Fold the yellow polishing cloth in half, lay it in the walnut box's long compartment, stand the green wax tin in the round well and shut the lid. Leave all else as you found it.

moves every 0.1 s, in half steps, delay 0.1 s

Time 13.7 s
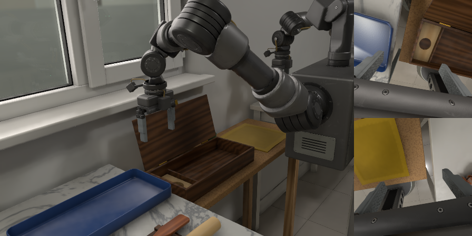C519 R614597626500600500564500576110e675521636 L480595481500600500564500576110e511512428

hold
B495500495
B481500481
R505498498 B466501466
L510494498 B458502457
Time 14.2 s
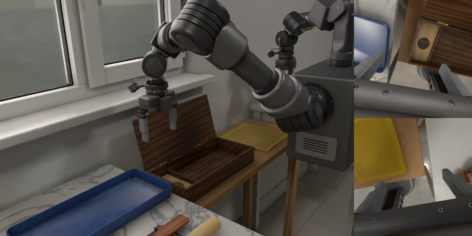C519 R622597623501600500567500574110e681520633 L482595484501600500567500574110e512512428

B460502459
B471501472
L491506501 B488500489
R488504504
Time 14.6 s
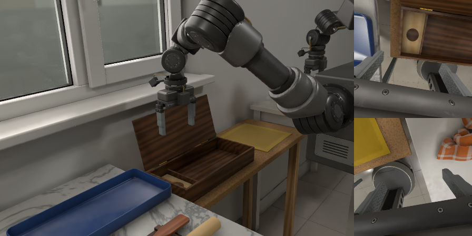C519 R648596613499600500575500567110e708521615 L495594489499600500575500567110e516512432

L493504502
hold
hold
hold
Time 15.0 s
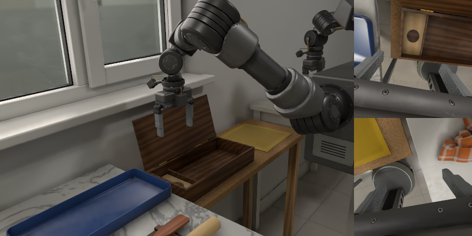C519 R647597613500600500574500567110e708521615 L493595489500600500574500567110e517512431

hold
R497500501
hold
hold
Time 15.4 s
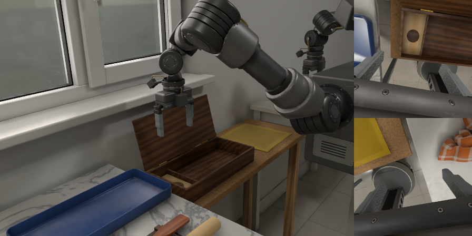C519 R647597613500600500574500567110e708521615 L493595489500600500574500567110e517512431

hold
R500496500 L500496500
R500486500e500486500 L500486500e500486500
R500472500e500472500 L500472500e500472500
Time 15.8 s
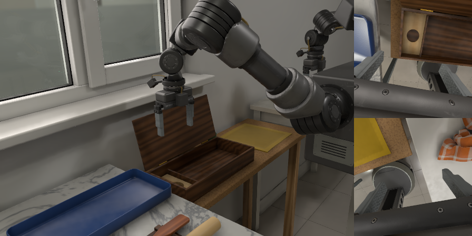C519 R647596613500600500574500567110e708520615 L493594489500600500574500567110e517512431

R500460500e500460500 L500460500e500460500
R500450500e501454498 L500450500e504454501
R500448500e501454498 L500448500e504452501
R500452500e501456498 L500452500e502454501
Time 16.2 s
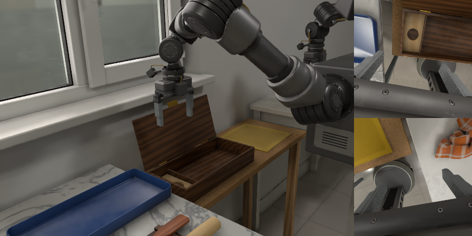C519 R647587613500600500574500567110e709513614 L493585489500600500574500567110e517504431

R500456500e500456500 L500456500e500458500
R500458500e500456500 L500458500e500458500
R500458500e500458500 L500458500e500458500
R501458498e500458500 L500458500e500458500
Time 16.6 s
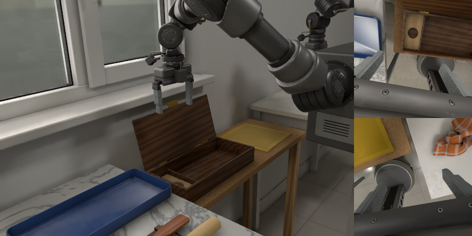C519 R647578613500600500574500567110e709504614 L493576489500600500574500567110e517495431

R501458498e500458500 L500460500e498458499
R500458500e499458502 L500458500e498458499
R500458500e499458502 L500458500e500456500
R500458500e500456500 L500456500e500456500
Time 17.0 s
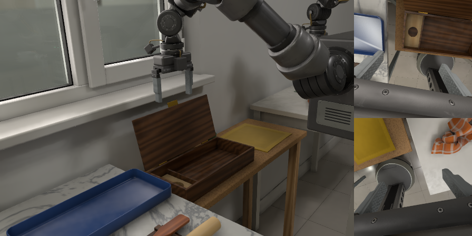C519 R647569613500600500574500567110e709495614 L493567489500600500574500567110e517486431

R500460500e499458502 L500460500e498458499
R500470500e499462504 L501470498e494464498
R500484500e499478504 L501484498e496478499
hold
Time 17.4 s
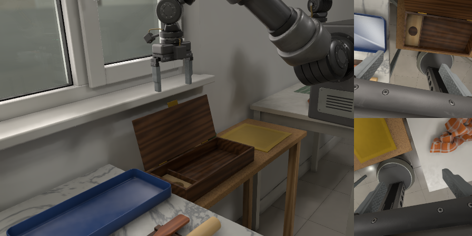C519 R647562613500600500574500567110e708486615 L493559489500600500575500567110e517478431

L500500500
hold
hold
hold
hold
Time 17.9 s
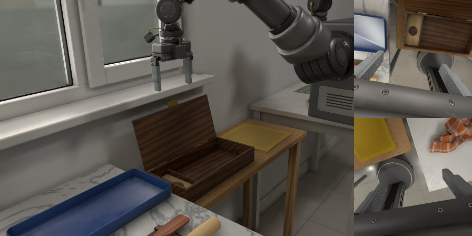C519 R647561613500600500574500567110e708485615 L493559489500600500574500567110e517477431

L499500497
L494502492502500501500
L491506484504500499500
L487512476507498498500e499516466
L483518469509498499500e500520458
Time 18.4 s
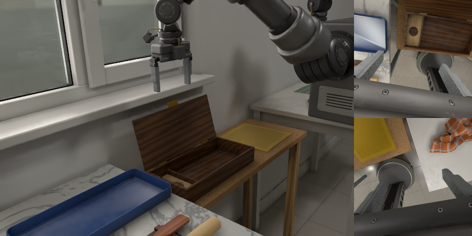C519 R647562613500600500574500567110e708485615 L492560487500600502574498567110e516479427

L479524463511498499500e499528447
L480532459513500498500e497538440
L481542457515500499500e498548432
L485552459518500498500e499556430
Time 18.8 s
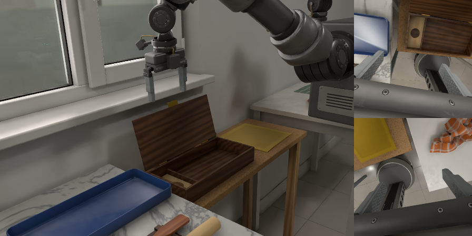C519 R647561613500600500574500567110e708485615 L489565480501600509574493567110e516484418

L490564463518502496500e497568429
L496574469521506494500e496580431
L505586480523508495500e495594435
L516594497523510493500e492604444
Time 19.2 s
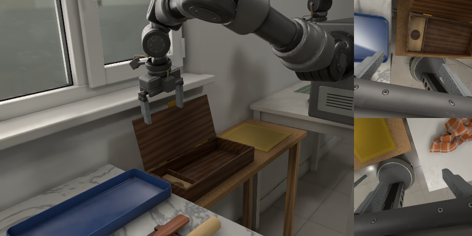C519 R647561613500600500574500567110e708485615 L486578472505597523575481564110e515498404

L526598517526510492500e490614456
L534592537525506489500e485626470
L544586557524502485500e482632485
L553580580523504482500e478632507
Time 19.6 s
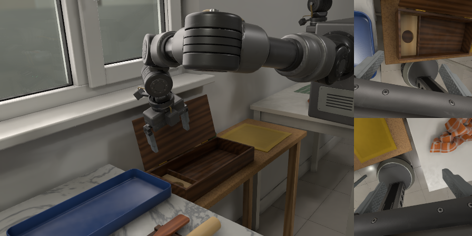C519 R647561613500600500574500567110e708485615 L491598475513591540577466554110e513522394

L565574600523508482500e472632533
L574562616522514484500e471626554
L586548633522520486500e468616576
L596538639519524488500e464598598
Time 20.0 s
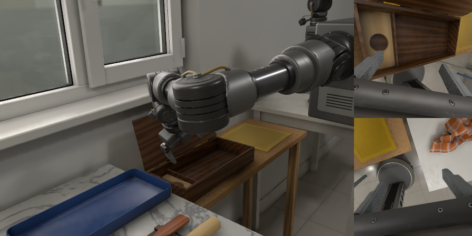C519 R647561613500600500574500567110e708485615 L504613495526581553574448543110e508549401

L607522644518528491500e464584617
L614506643516534497500e467566628
L620496636515538501500e470548644
L624488627513540505500e475528652
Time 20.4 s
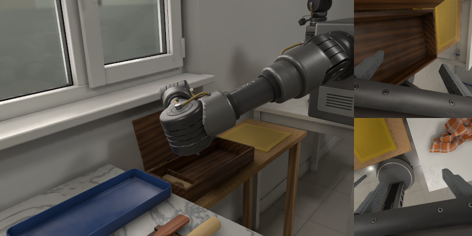C519 R647561613500600500574500567110e708485615 L526619524542572555577439520110e500568424

L623482610511540510500e483508655
L622478595509542516500e489488655
L616480580508542520500e496470653
L607482564507540523500e505456646
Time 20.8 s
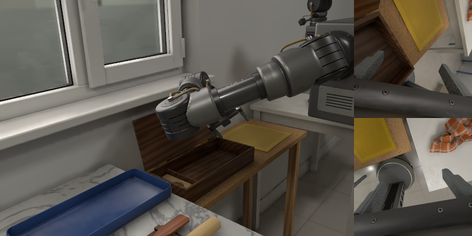C519 R647561613500600500574500567110e708485615 L554615550553571545583446488110e497568465

L597486550506538525500e514444638
L583490537505536527500e522438626
L571496528505534529500e528432615
L556498521504532531500e535428607
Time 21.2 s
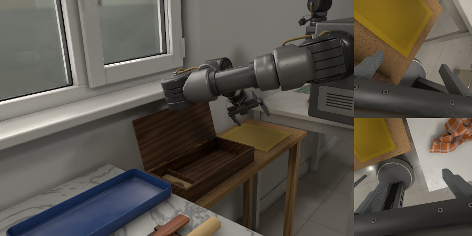C519 R647561613500600500574500567110e708485615 L572613559551578535585460465110e499560486

L544500515504528531500e538426593
L532504511504524531500e539432579
L523504508505522529500e542436569
L515504505504520527500e536444557
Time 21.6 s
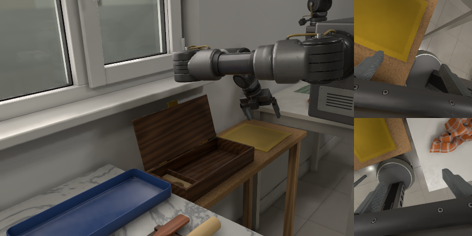C519 R647561613500600500574500567110e708485615 L582613563537588528582483445110e509542509

L508504503503516522500e532450543
L503504503502512520500e530460536
L501502503501510515500
L499502502501506511500e519476519
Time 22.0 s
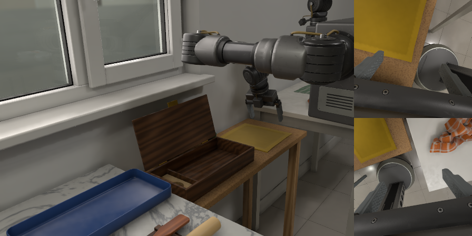C519 R647561613500600500574500567110e708486615 L584614564526593527577497436110e515534516

L499500502500504506500
L500500500
hold
hold
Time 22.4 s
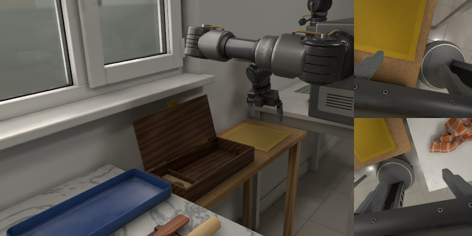C519 R647561613500600500574500567110e708485615 L584614564523594526575500434110e517531518

hold
R482524502499484502490 L491502508499500502490
R462550506497468503480 L482506515499500502480
R445572513494456504500 L476510519497500501500
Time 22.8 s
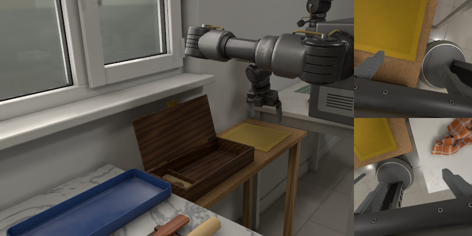C519 R643566614499600499567501575098e705488617 L582615565522594526575500434093e517532518

R435582516496448507483 L475512519497500501487
R432588515497440509500e438538534 L471514522497500503500
R435588511496434511490e436540531 L471518524497500503491
R435590511496430511500e442558535 L468520527497500503500
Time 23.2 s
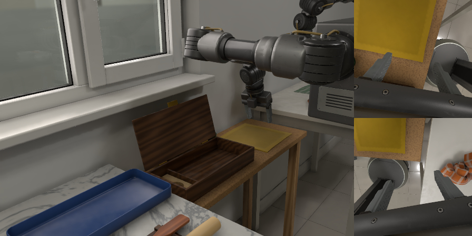C519 R631582616496600495537506593074e695493623 L577618569521595524575500434074e516533518

R435592511497428514490e445574536 L468524527497500503490
R436594514499428515500 L468526527497500503500
R439594513499428516494 L470528526497500503493
R439594511500430517500 L471530522499500504500
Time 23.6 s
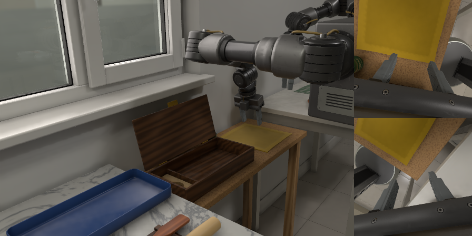C519 R618601619492599489486510599055e683506630 L571623575519596521575500434055e517535519

R441592512502434518500 L472530520499500504500
R441594512503438516500e447576512 L477526518497500503500
R443594512501444515500e449576508 L482522515497498503500
R452584511501452515500e455562502 L485522514
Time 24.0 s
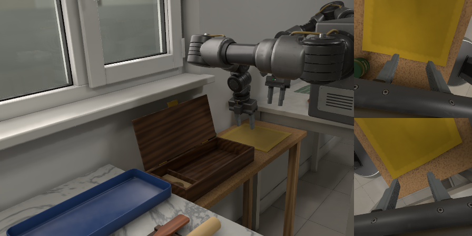C519 R605623621487598483438505579054e668524633 L565629579517597519575500434054e519539521

R461566508502460513500 L485522512499500502500
R478538503504476508500 L492514506
hold
hold
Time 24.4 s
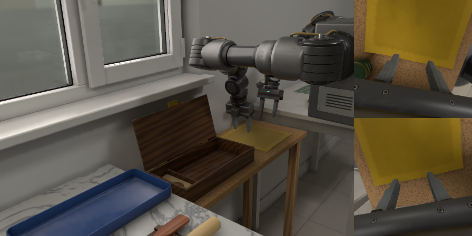C519 R600632623485597482425500566054e663530633 L563632581516597518575500434054e520541522

hold
hold
R497524501 L498524499
R497550501 L498548499
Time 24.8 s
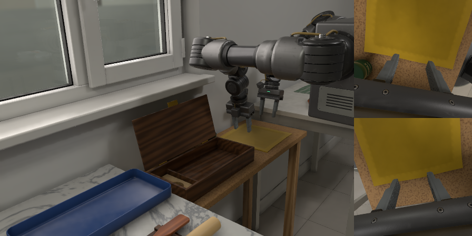C519 R600632623484597482425500566054e663530633 L563632581516597519575500434054e520541522

R499564502500498500500 L500564500500498500500e513538511
R499562502 L501562503e514536509
R500552500 L502552501
R501540498500500500489 L501538498500500500489
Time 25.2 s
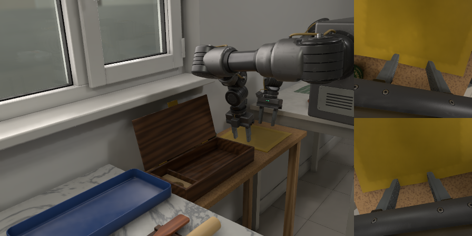C519 R599645623485597482424500565054e660538632 L563645581516597518576500435054e522548523

R498520499 L500520500
R499506497499500502479 L500508500500500500478
L502502501
R501504498500500500490 L501502503500500500490
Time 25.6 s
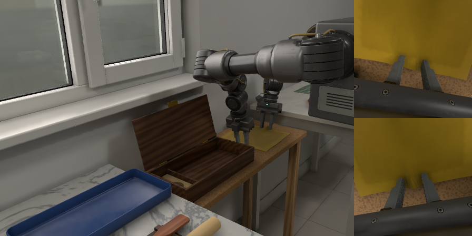C519 R599648623484597482424499565033e659542632 L563648581516597519576500435033e523552523

R499504497501500498490
R497502497500500500490 L501502503500500500490
R498502495500500500490 L501502503500500500490
R499504497498500499492 L503502503500500500493
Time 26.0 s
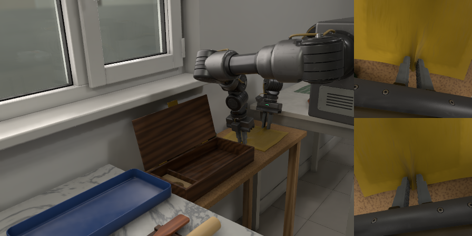C519 R599648622484597482424499565015e659542632 L564648582516597519576500435014e523552523

R497504497498500499493 L503502503500500500493
L503502503500500500493
hold
hold
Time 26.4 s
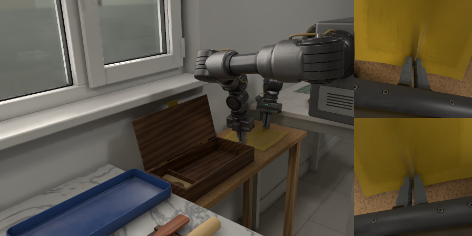C519 R599648622484597482424500565006e658542632 L564648582515597518576500435006e524552524

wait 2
R496474499501500503500 L501474504503500503490
R494446500504500506500 L498446506505500504500
R492422504506500508500e527442507 L494422504506500506500
R494412504506500508500 L492412504506500508500
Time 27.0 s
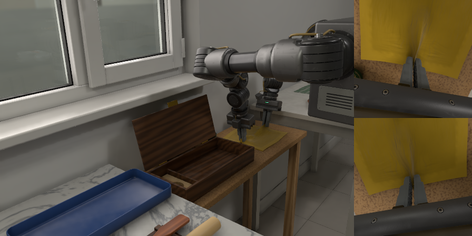C519 R598643622483597483424498565006e660539632 L564643583514597520576503435004e523548523

R494408506508500509500 L494408506506500508500e494428498
R494412504508500509500 L496412505508500509500
R503430497509500510500 L503432497509500511500
R513454487511500512500 L512454489513500513500
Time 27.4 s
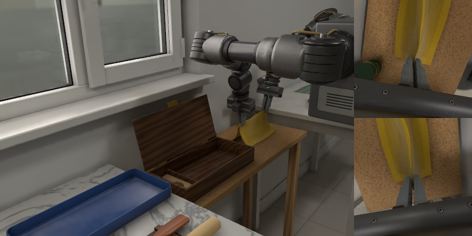C519 R597625623476596488425489565006e667526633 L562625584508597525575510435004e521535523

R524496479512500515500 L526496479514500515500
R535534472512500515500 L535534472514500515500
R541554467512500515500 L541554466512500515500
R542556464510500514500 L541554466510500514500e535534533
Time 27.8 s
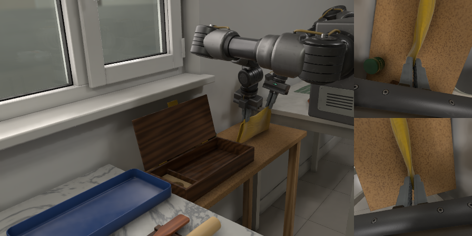C519 R602624619466594498427475563006e679529634 L568624579497594535573525437004e524535525

R540554463509500511500e547564504 L541554466509500511500e537536534
R540552465508500509500e542564502 L540552465508500509500e537542528
R536552470 L534552469e531546519
R531554472 L531554472501500503500e524546517
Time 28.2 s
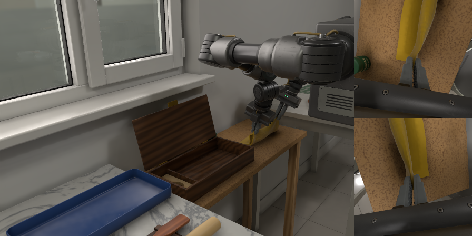C519 R610634612460591503429467562006e685538635 L575634573491591540571534439004e530541530

R527552476 L527554476e525546513
R524546479 L524548479
R517528487 L515528486
hold
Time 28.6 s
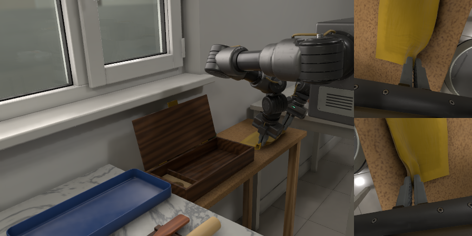C519 R615645607459591503429466562006e689547634 L581645567490591540571534439004e535550532

R501502498
hold
hold
hold
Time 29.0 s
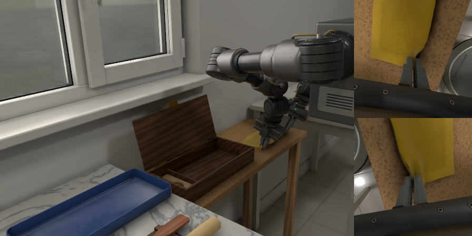C519 R616646606459591503429466562006e690548634 L582646567490591540571534439004e535552533

R489474509497500497500 L489472509497500497500
R476442519494500494500 L479442518494500492500
R466414526491500489500 L468414527491500489500
R465400528490500486500e464412500 L465402528491500489500e458414475
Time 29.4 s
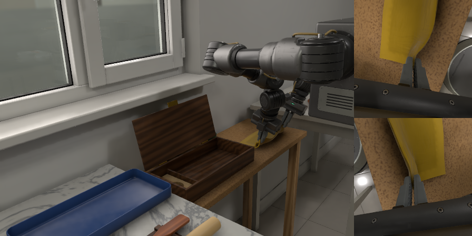C519 R614639609462592501428470563006e688544635 L579638569494593537572530438004e532547531

R465392528491500489500e469408498 L467394529491500489500e464408469
R468392527492500491500 L470392526491500490500
R468390521494500492500 L468390521494500494500
R463396510496500494500 L463398510496500494500
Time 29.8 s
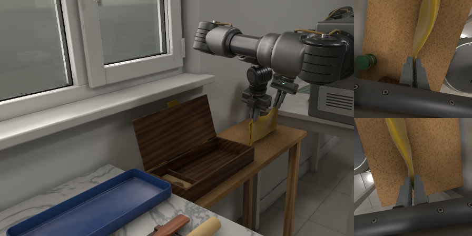C519 R607617615469595495426479564006e682526634 L572616575500595532574521436004e524529525

R446418479498500495500 L446420479
R430448446e417456482 L429450448499502497500
R418476423499500497500e400470478 L417476427e431478411
R417492416e395482474 L416494418
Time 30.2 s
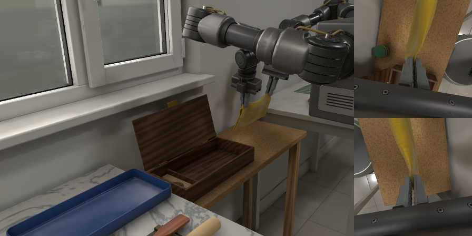C519 R595602609471596493426482564006e672514631 L561602569503595530574519435004e515517514

R420498413 L417498415498500499500
R423498416499502502500 L421500416
R422498414 L419500415
R420498413e395494447 L419500415498502499500
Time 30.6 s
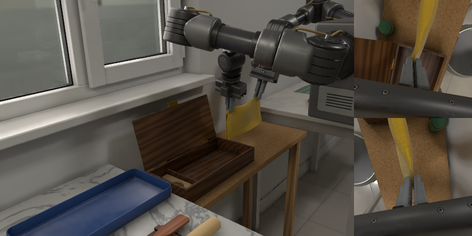C519 R576601589471596493426483565006e645512623 L541601550503595530574518435004e499518486

R420500413 L419500415
R420500413500502500500 L419498415e471510374
R422500414 L419498415e482508373
R423496416 L421498416e492510377
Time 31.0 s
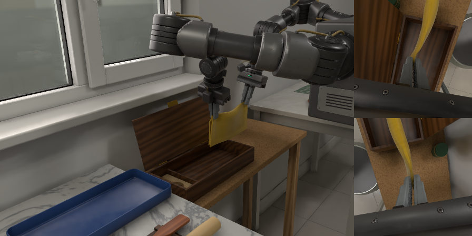C519 R561601573472596493427483566006e629512614 L526601534504595530573518435004e494520467

R422498414 L421500416500502500500e499514375
R420500418 L420502420e505520386
R420514432503502503500 L419516434501500503500
R422534456504502506500 L420534456504500506500
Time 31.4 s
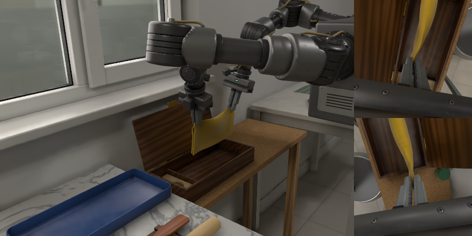C519 R544601556472596493427483566006e612513598 L509601517504595530573518434004e493523441

R432558494508500509500 L430556493505500510500
R447574524509500511500 L446572522507500511500
R475578523 L475578523506500508500
R502574505502500505500e492546499 L501572503504500506500
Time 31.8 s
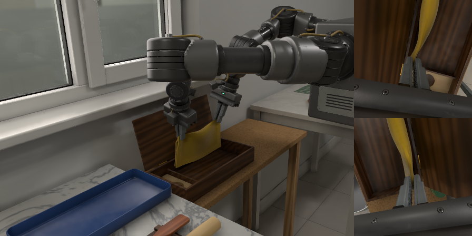C519 R531614555467594499428476565006e602522587 L496614516499594534571525435004e493530434

R528562480504500506500 L529562478504500506500
R545554462508500509500 L545554461508500507500
R548552457508500509500 L550552458510500508500
R545554462508500509500e493550496 L545552462508500507500
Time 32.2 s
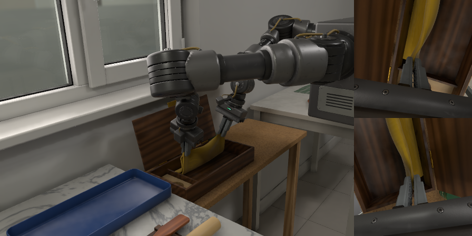C519 R537627550462593502430470564006e601531587 L502627511495593538570530436004e494538430

R539558467506500506500e496562494 L539556467504500506500e508526475
R533558471e498562495 L533556471503500503500
R530556474e502568494 L530556474
R527548476500500500508e505564498 L527550476500500500510
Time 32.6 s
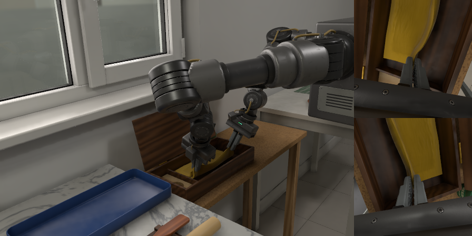C519 R545639543459591505431466563006e600542586 L509639504491591540569534437004e495544425

R516530484 L516530484500500500509
R506512496
hold
hold
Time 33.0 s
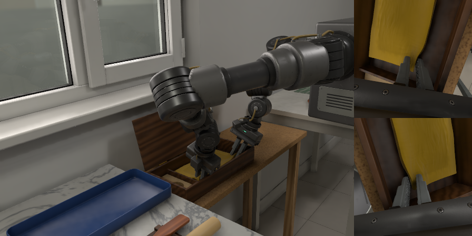C519 R548644540459591505431466563014e600551586 L512644502492591540569534437013e496548423

hold
hold
hold
hold
hold
hold
L502500501
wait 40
R508502494489500488500 L506500494491500489500
R514502490480500478500 L512500489480500478500
R515500488474500472500 L515500486474500472500
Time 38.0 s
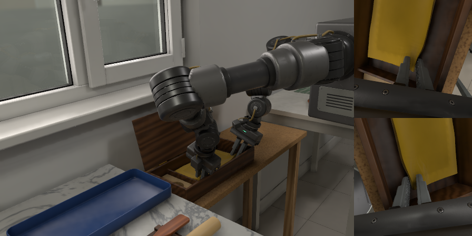C519 R548644540462592502430469564014e601551586 L513644501494592538570531436013e496548424

R515494488472500471514 L515496488474500472512
R510478491476500473500 L510482491476500473500
R503458497480500478520 L505464498478500478519
R499428504492500491500e501484509 L499434502489500490500e495458513
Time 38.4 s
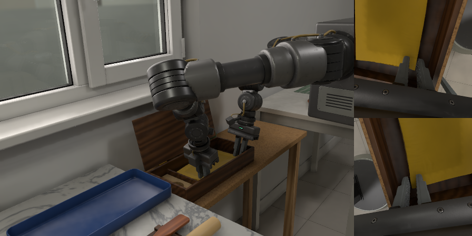C519 R551642537481597485426496568018e602551589 L515643499513597522574505433023e493544432

R502408513503500503507e503428516 L501412511499502502500e499452491
R521414537506500506500 L519414530504506512500e498454518
R539432564506500506505 L541434552503510516500
R553458586502500505500 L558462573498514518500
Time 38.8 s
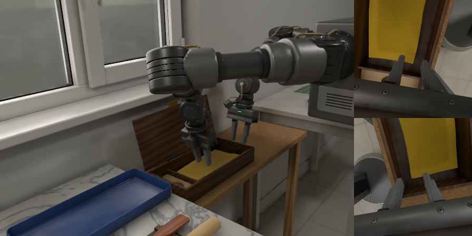C519 R552626541482597484426498568039e604538594 L517627501514597519573503431032e493536434

R559474599501500503504 L566480586494514517500
R562480602 L571488590494516517500
R562478597502500501505 L572490586494516517500e525472680
R563478593e587476566 L573490584494516517500e542470679
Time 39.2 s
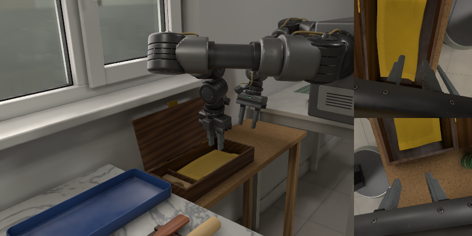C519 R564619560480597485427495568048e619533610 L529622518504599515565509424032e492530463

R563478593502498501505e589476560 L571488583494516517500e557472666
R564478598e595478556 L572488586495516515500e573474656
R564482598502500501504e598482548 L570490585495516515500e589468647
R561480599 L567490588494516517500e599468636
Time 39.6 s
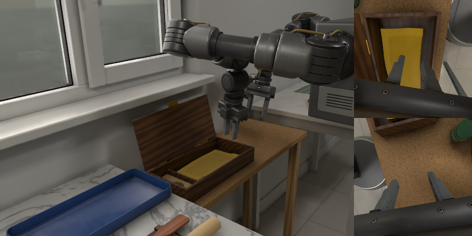C519 R578614582479597486426493567062e643527626 L546619537492599511553513416032e508523505

R562478595502500501505 L563492587494518519505e610470622
R561478595 L550494595491520520500e612476606
R559480592502500501503 L533500600490522522512e611480589
R552482583 L503510602488524523500e606492574
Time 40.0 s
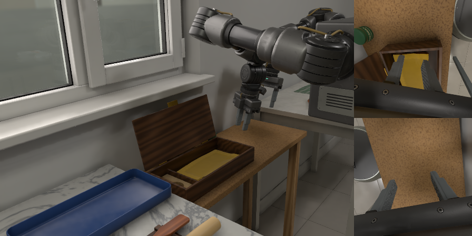C519 R590610599478597487426492567067e659525631 L557618554481598507541515410037e525518524

R542486567 L475520599485526525507
R525492538500500500500 L444528591485526525500
L425532576486522523508
R498498499 L410534566487522521500
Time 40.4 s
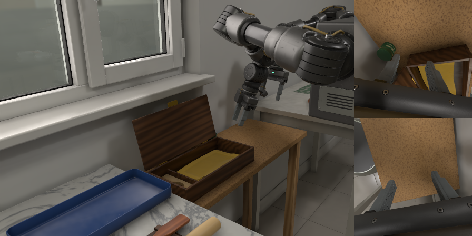C519 R599607614477597488426491567070e672524633 L554622574466594502522510403051e544520537

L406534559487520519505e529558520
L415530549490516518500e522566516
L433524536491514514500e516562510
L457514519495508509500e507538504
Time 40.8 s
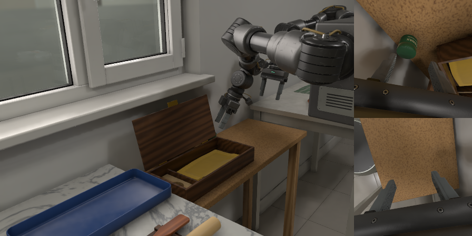C519 R599607614478597488426491567070e672523633 L536628587454589498508502400064e552532542

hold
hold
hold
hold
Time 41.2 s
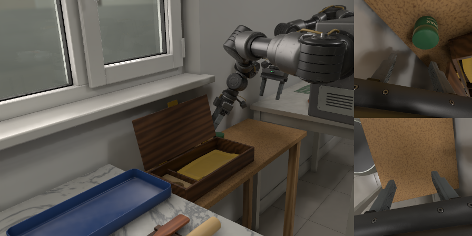C519 R599607613478597488426491567070e672523633 L531630590450587498504500400064e553536542

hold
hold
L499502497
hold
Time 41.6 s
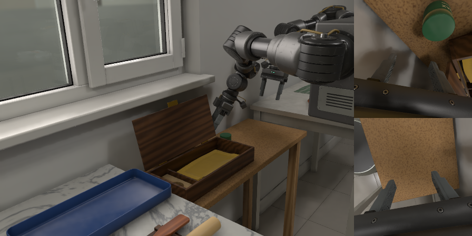C519 R599607614478597488426491567070e672523633 L531630590450587498504500400064e553536542

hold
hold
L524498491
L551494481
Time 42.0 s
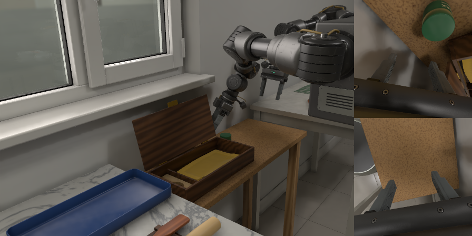C519 R599607614478597488426491567070e672523633 L531630590450587498504500400064e553537542

L574494475
L575500473
L544534481
L507566492
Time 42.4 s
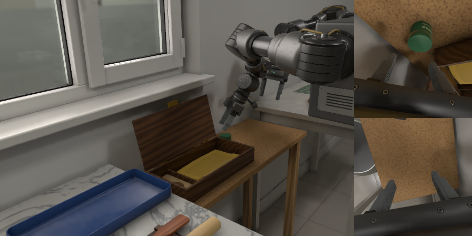C519 R599607613478597488426491567070e672523633 L545630584450587499504501400064e556536543

L489570496
L488554498500500500488
L494530500
L500510500500500500476
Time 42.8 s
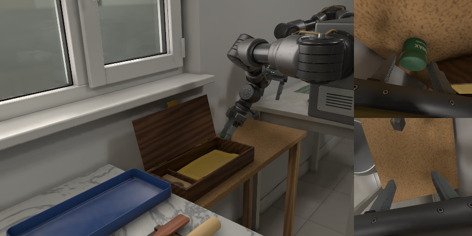C519 R599607614478597488426492567070e672523633 L544642584450587498505500400064e557545543

L500502500
hold
hold
L504474495
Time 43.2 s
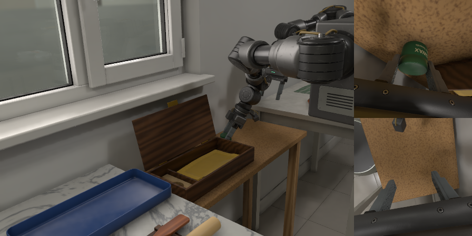C519 R599607613478597488426491567070e672523633 L544643584450587498505500400050e557546543

L510446491
L512420485
L512410479500498500500e482420492
L500416462500494500500e485408488
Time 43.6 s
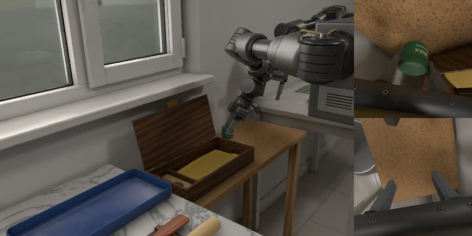C519 R599607614478597488426492567070e672523633 L545632582450587498504501400050e554538543

L485430440500488500500e477410481
L464458420498480499500e462430474
L451486407498476499500e451458470
L445502403498474499500e443480468
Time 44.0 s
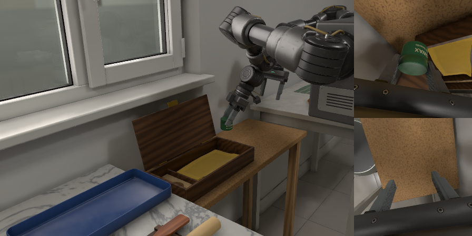C519 R599607614478597488426491567070e672523633 L540620566451587493516501401050e546519537

L443508402498474499500e435492463
L442508404498474499500e430496457
L444508405500476500500e430498453
L446508405500476500500e436500453
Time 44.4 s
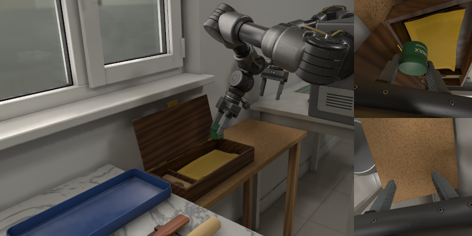C519 R599607614478597488426491567070e672524633 L528622547453587484533501406050e532518529

L445508403498474499500
L445506403498474499500
L445506403500476500500
L446508405500476500500
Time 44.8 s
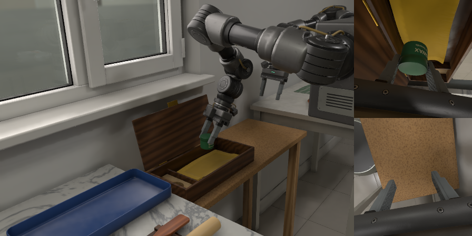C519 R599607614478597488426491567070e672524633 L518623529456587476548500412050e521518520

L447508408500476500500e448500436
L446508405497474501500
L447506408499476502500
R500500500 L454506419500478500500
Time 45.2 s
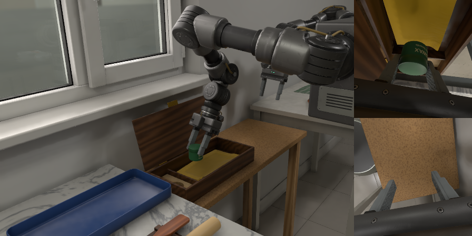C519 R599607614478597488426491567070e672524633 L507625510461587469563500422050e509518506

L465504435500484500500e461512434
L479502461500490500500
hold
hold
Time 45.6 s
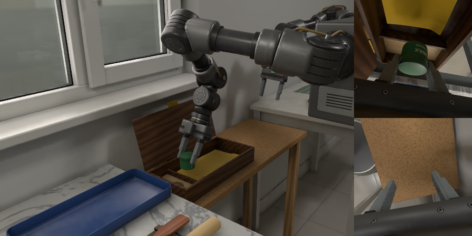C519 R598607613478597488426491567070e672524633 L500626498464587466570501429050e501520492

hold
hold
hold
L484508484
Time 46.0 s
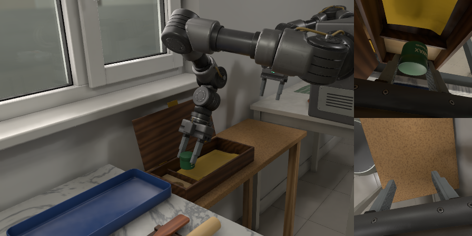C519 R599607613478597488426491567070e672524633 L500626499464587465570501429050e501520492

L467518467
L454528455
L452532454
L467538467
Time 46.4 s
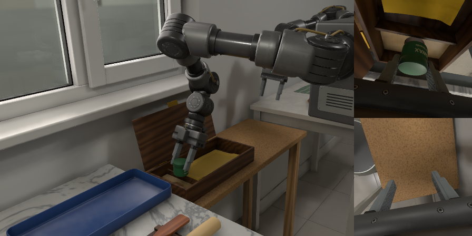C519 R599607614478597488426491567070e672524633 L493630492464587465570500429050e498523486

L484538484
L497530497e496536499
L500520500e496530494
L500516500e496522492
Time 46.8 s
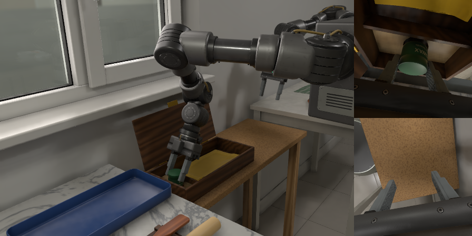C519 R599607614478597488426491567070e672524633 L490637489464587465570500429050e496529482

L501514498
hold
hold
hold
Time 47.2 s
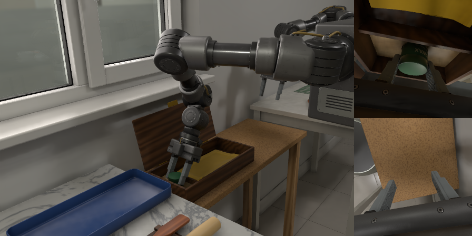C519 R599607613478597488426491567070e672524633 L490640489464587465570501429050e495532481

L500500500
hold
R489496488501500504500 L500502500
R470490464501498511500 L500508500
R448484442501496515500 L500510500500500500516
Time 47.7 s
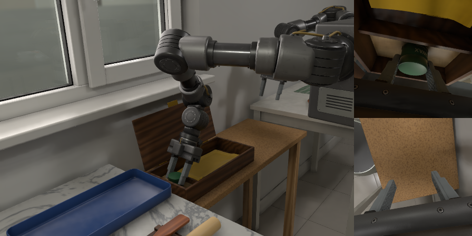C519 R598607613477596488426491567070e672524633 L490640489464587465570500429050e495533481

R433478424502494520500e456496493 L500508500
R425474415500494523500e450496491
R424474413500494523500e446498490 L500498500
R424474415500492523500e439504486 L500480500
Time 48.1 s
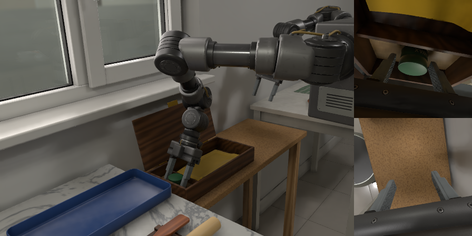C519 R585603599465593488426480564070e664524632 L490641489464587465570500429066e495534482

R423474416500492523500e436504482 L500452500
R420474418500494525500e435508480 L499424497501500498504
R417476421502494526500e429510473 L496406492503500497500
R411478425502494524500e428514471 L488406479507500492503
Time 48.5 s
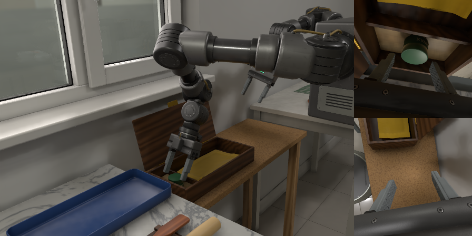C519 R567597579448584486428466560070e646525627 L490630489465587466570500429070e495523476

R408480430502494524500e427516467 L479416463517500482500
R404484435502494524497e431522466 L467432448524500474500
R401486438502494524500e431522461 L460446438530500468500
R396488445502496524500 L456452430533498465506
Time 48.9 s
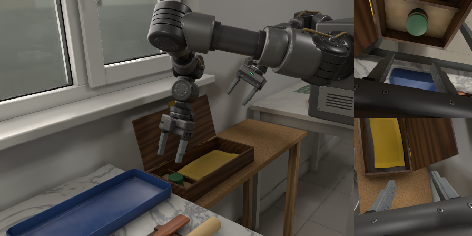C519 R550594567437576485431455557070e635527621 L486615482474594475570500429073e494514452

R395490455503496522496 L455452428536498462500
R393492461503496522497 L458454433535500466500
R392492465505496523500 L464458443531502471500
R398496469503496522500e450530455 L476470460522500480500
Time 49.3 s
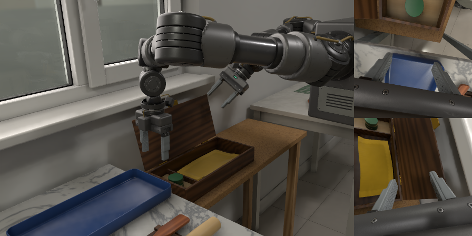C519 R528591556427566484437444553064e621534613 L477605468500600500571500429079e501520415

R414496475502498518500 L489486482510500489500
R441498486502498513500
R474498495
R494500504
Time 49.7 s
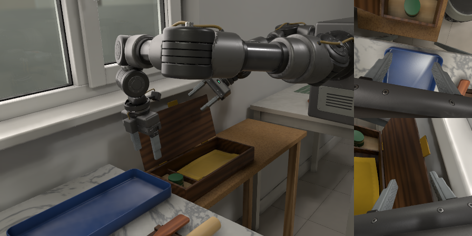C519 R510591550420557483443435551064e612539604 L473601463510599511570501429079e503523408

R501498503 L500498500
hold
R496502499
R480514497
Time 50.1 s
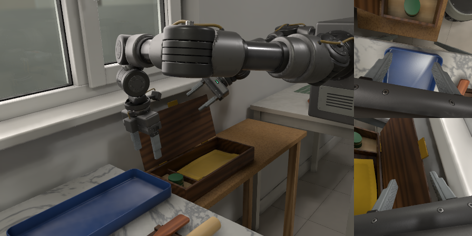C519 R509590550419556483444435551064e612539604 L473601463510599510570500429079e503523409

R461528495
R452534492500502500500
R455532489500502500497
R488516479
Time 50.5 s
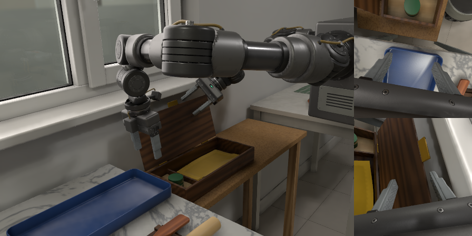C519 R502595549419556483444435551064e608543599 L473601463510599510570500429079e503523409

R528498467499500502473e502498505 L502498501
R557482452499498504500e511490517
R572490438499496502476e510494514
R572502432498496499500e504500506
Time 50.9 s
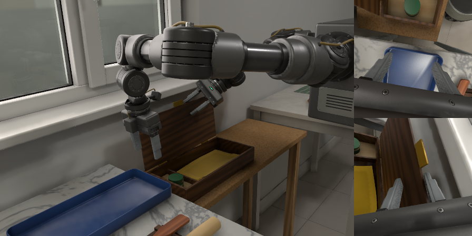C519 R505594543418554483446433551039e607543598 L473601463510599510570500429079e503524409

R566510423497496501500e496508492
R549518413
R535530404497498501500
R526540405497498503500
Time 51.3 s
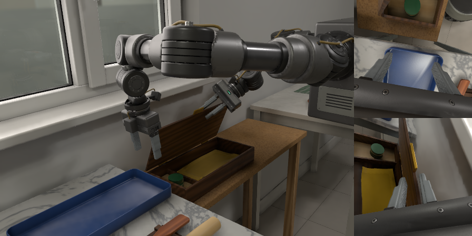C519 R518596527418554481445434551025e606545596 L473601463510599510570500429079e503523409

R525550415497498503500e477546450
R533562427499496502500e484546461
R542568440499496502500e493550470
R543574455
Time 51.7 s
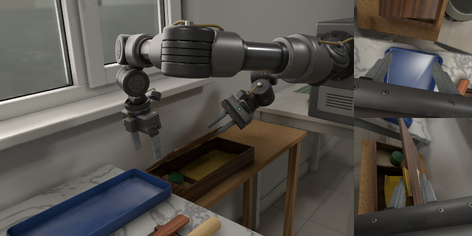C519 R525608508417552478445433550025e601557585 L473601463510599510570500429079e503523409

R537576466497498503504e513572486
R524568479e522578493
R513556492499498502507e525568496
R508546496e522554497
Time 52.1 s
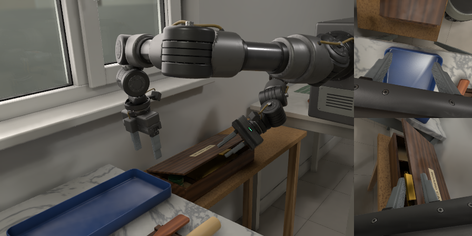C519 R531622501417551477445433551030e603568583 L473601463510599510570500429079e503523409

R505540498499498502504e522550497
R503534499e520544496
R502526501e516532497
R500516500
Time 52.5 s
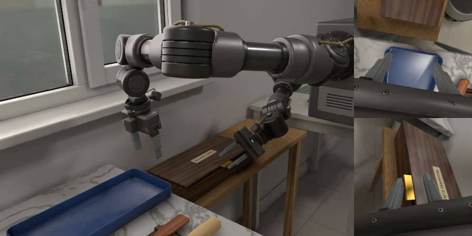C519 R532630501417550476445433550038e608579582 L473601463510599510570500429079e503523409

hold
R500500500
hold
hold
R524488504500500500506
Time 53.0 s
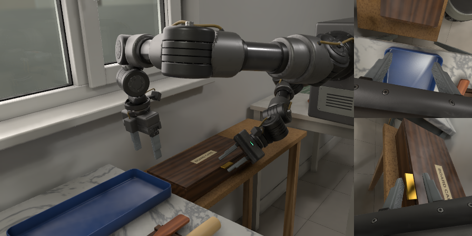C519 R532632501417550476445433550038e609581581 L473601463510599510570500429079e503523409

R547472510498500499519
R556448517494500494500
R552430522489500488522e520476551
R543412528484500484500e510452550
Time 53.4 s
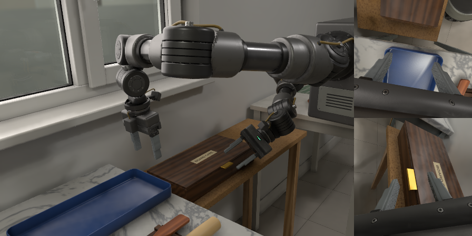C519 R540627502418551475444435551057e612580587 L473601463510599510570500429079e503523409

R536404529483500482515e496432543
R530410529483500482500e488422534
R525430526487500483500
R513458517
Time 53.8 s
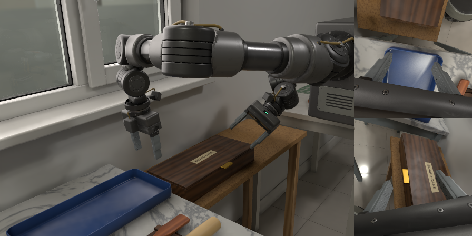C519 R548609508424557468437448558086e612568596 L473601463510599510570500429079e503523409

hold
hold
R500500500
hold
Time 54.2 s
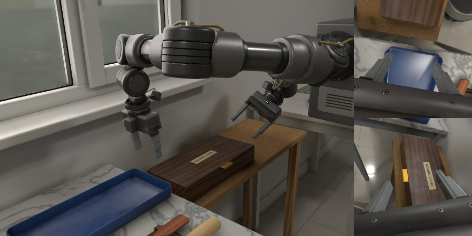C519 R549603510426559467435452559086e611562598 L473601463510599510570500429079e503524409

hold
hold
hold
hold
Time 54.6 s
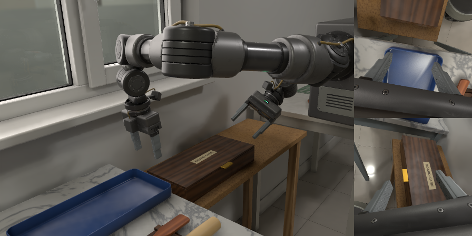C519 R549603510426559467435452559086e611561598 L473601463510599510570500429079e503524409

hold
hold
hold
hold
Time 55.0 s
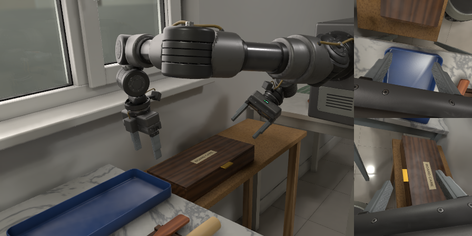C519 R549603510426559467435452559086e611561598 L473601463510599510570500429079e503524409

done
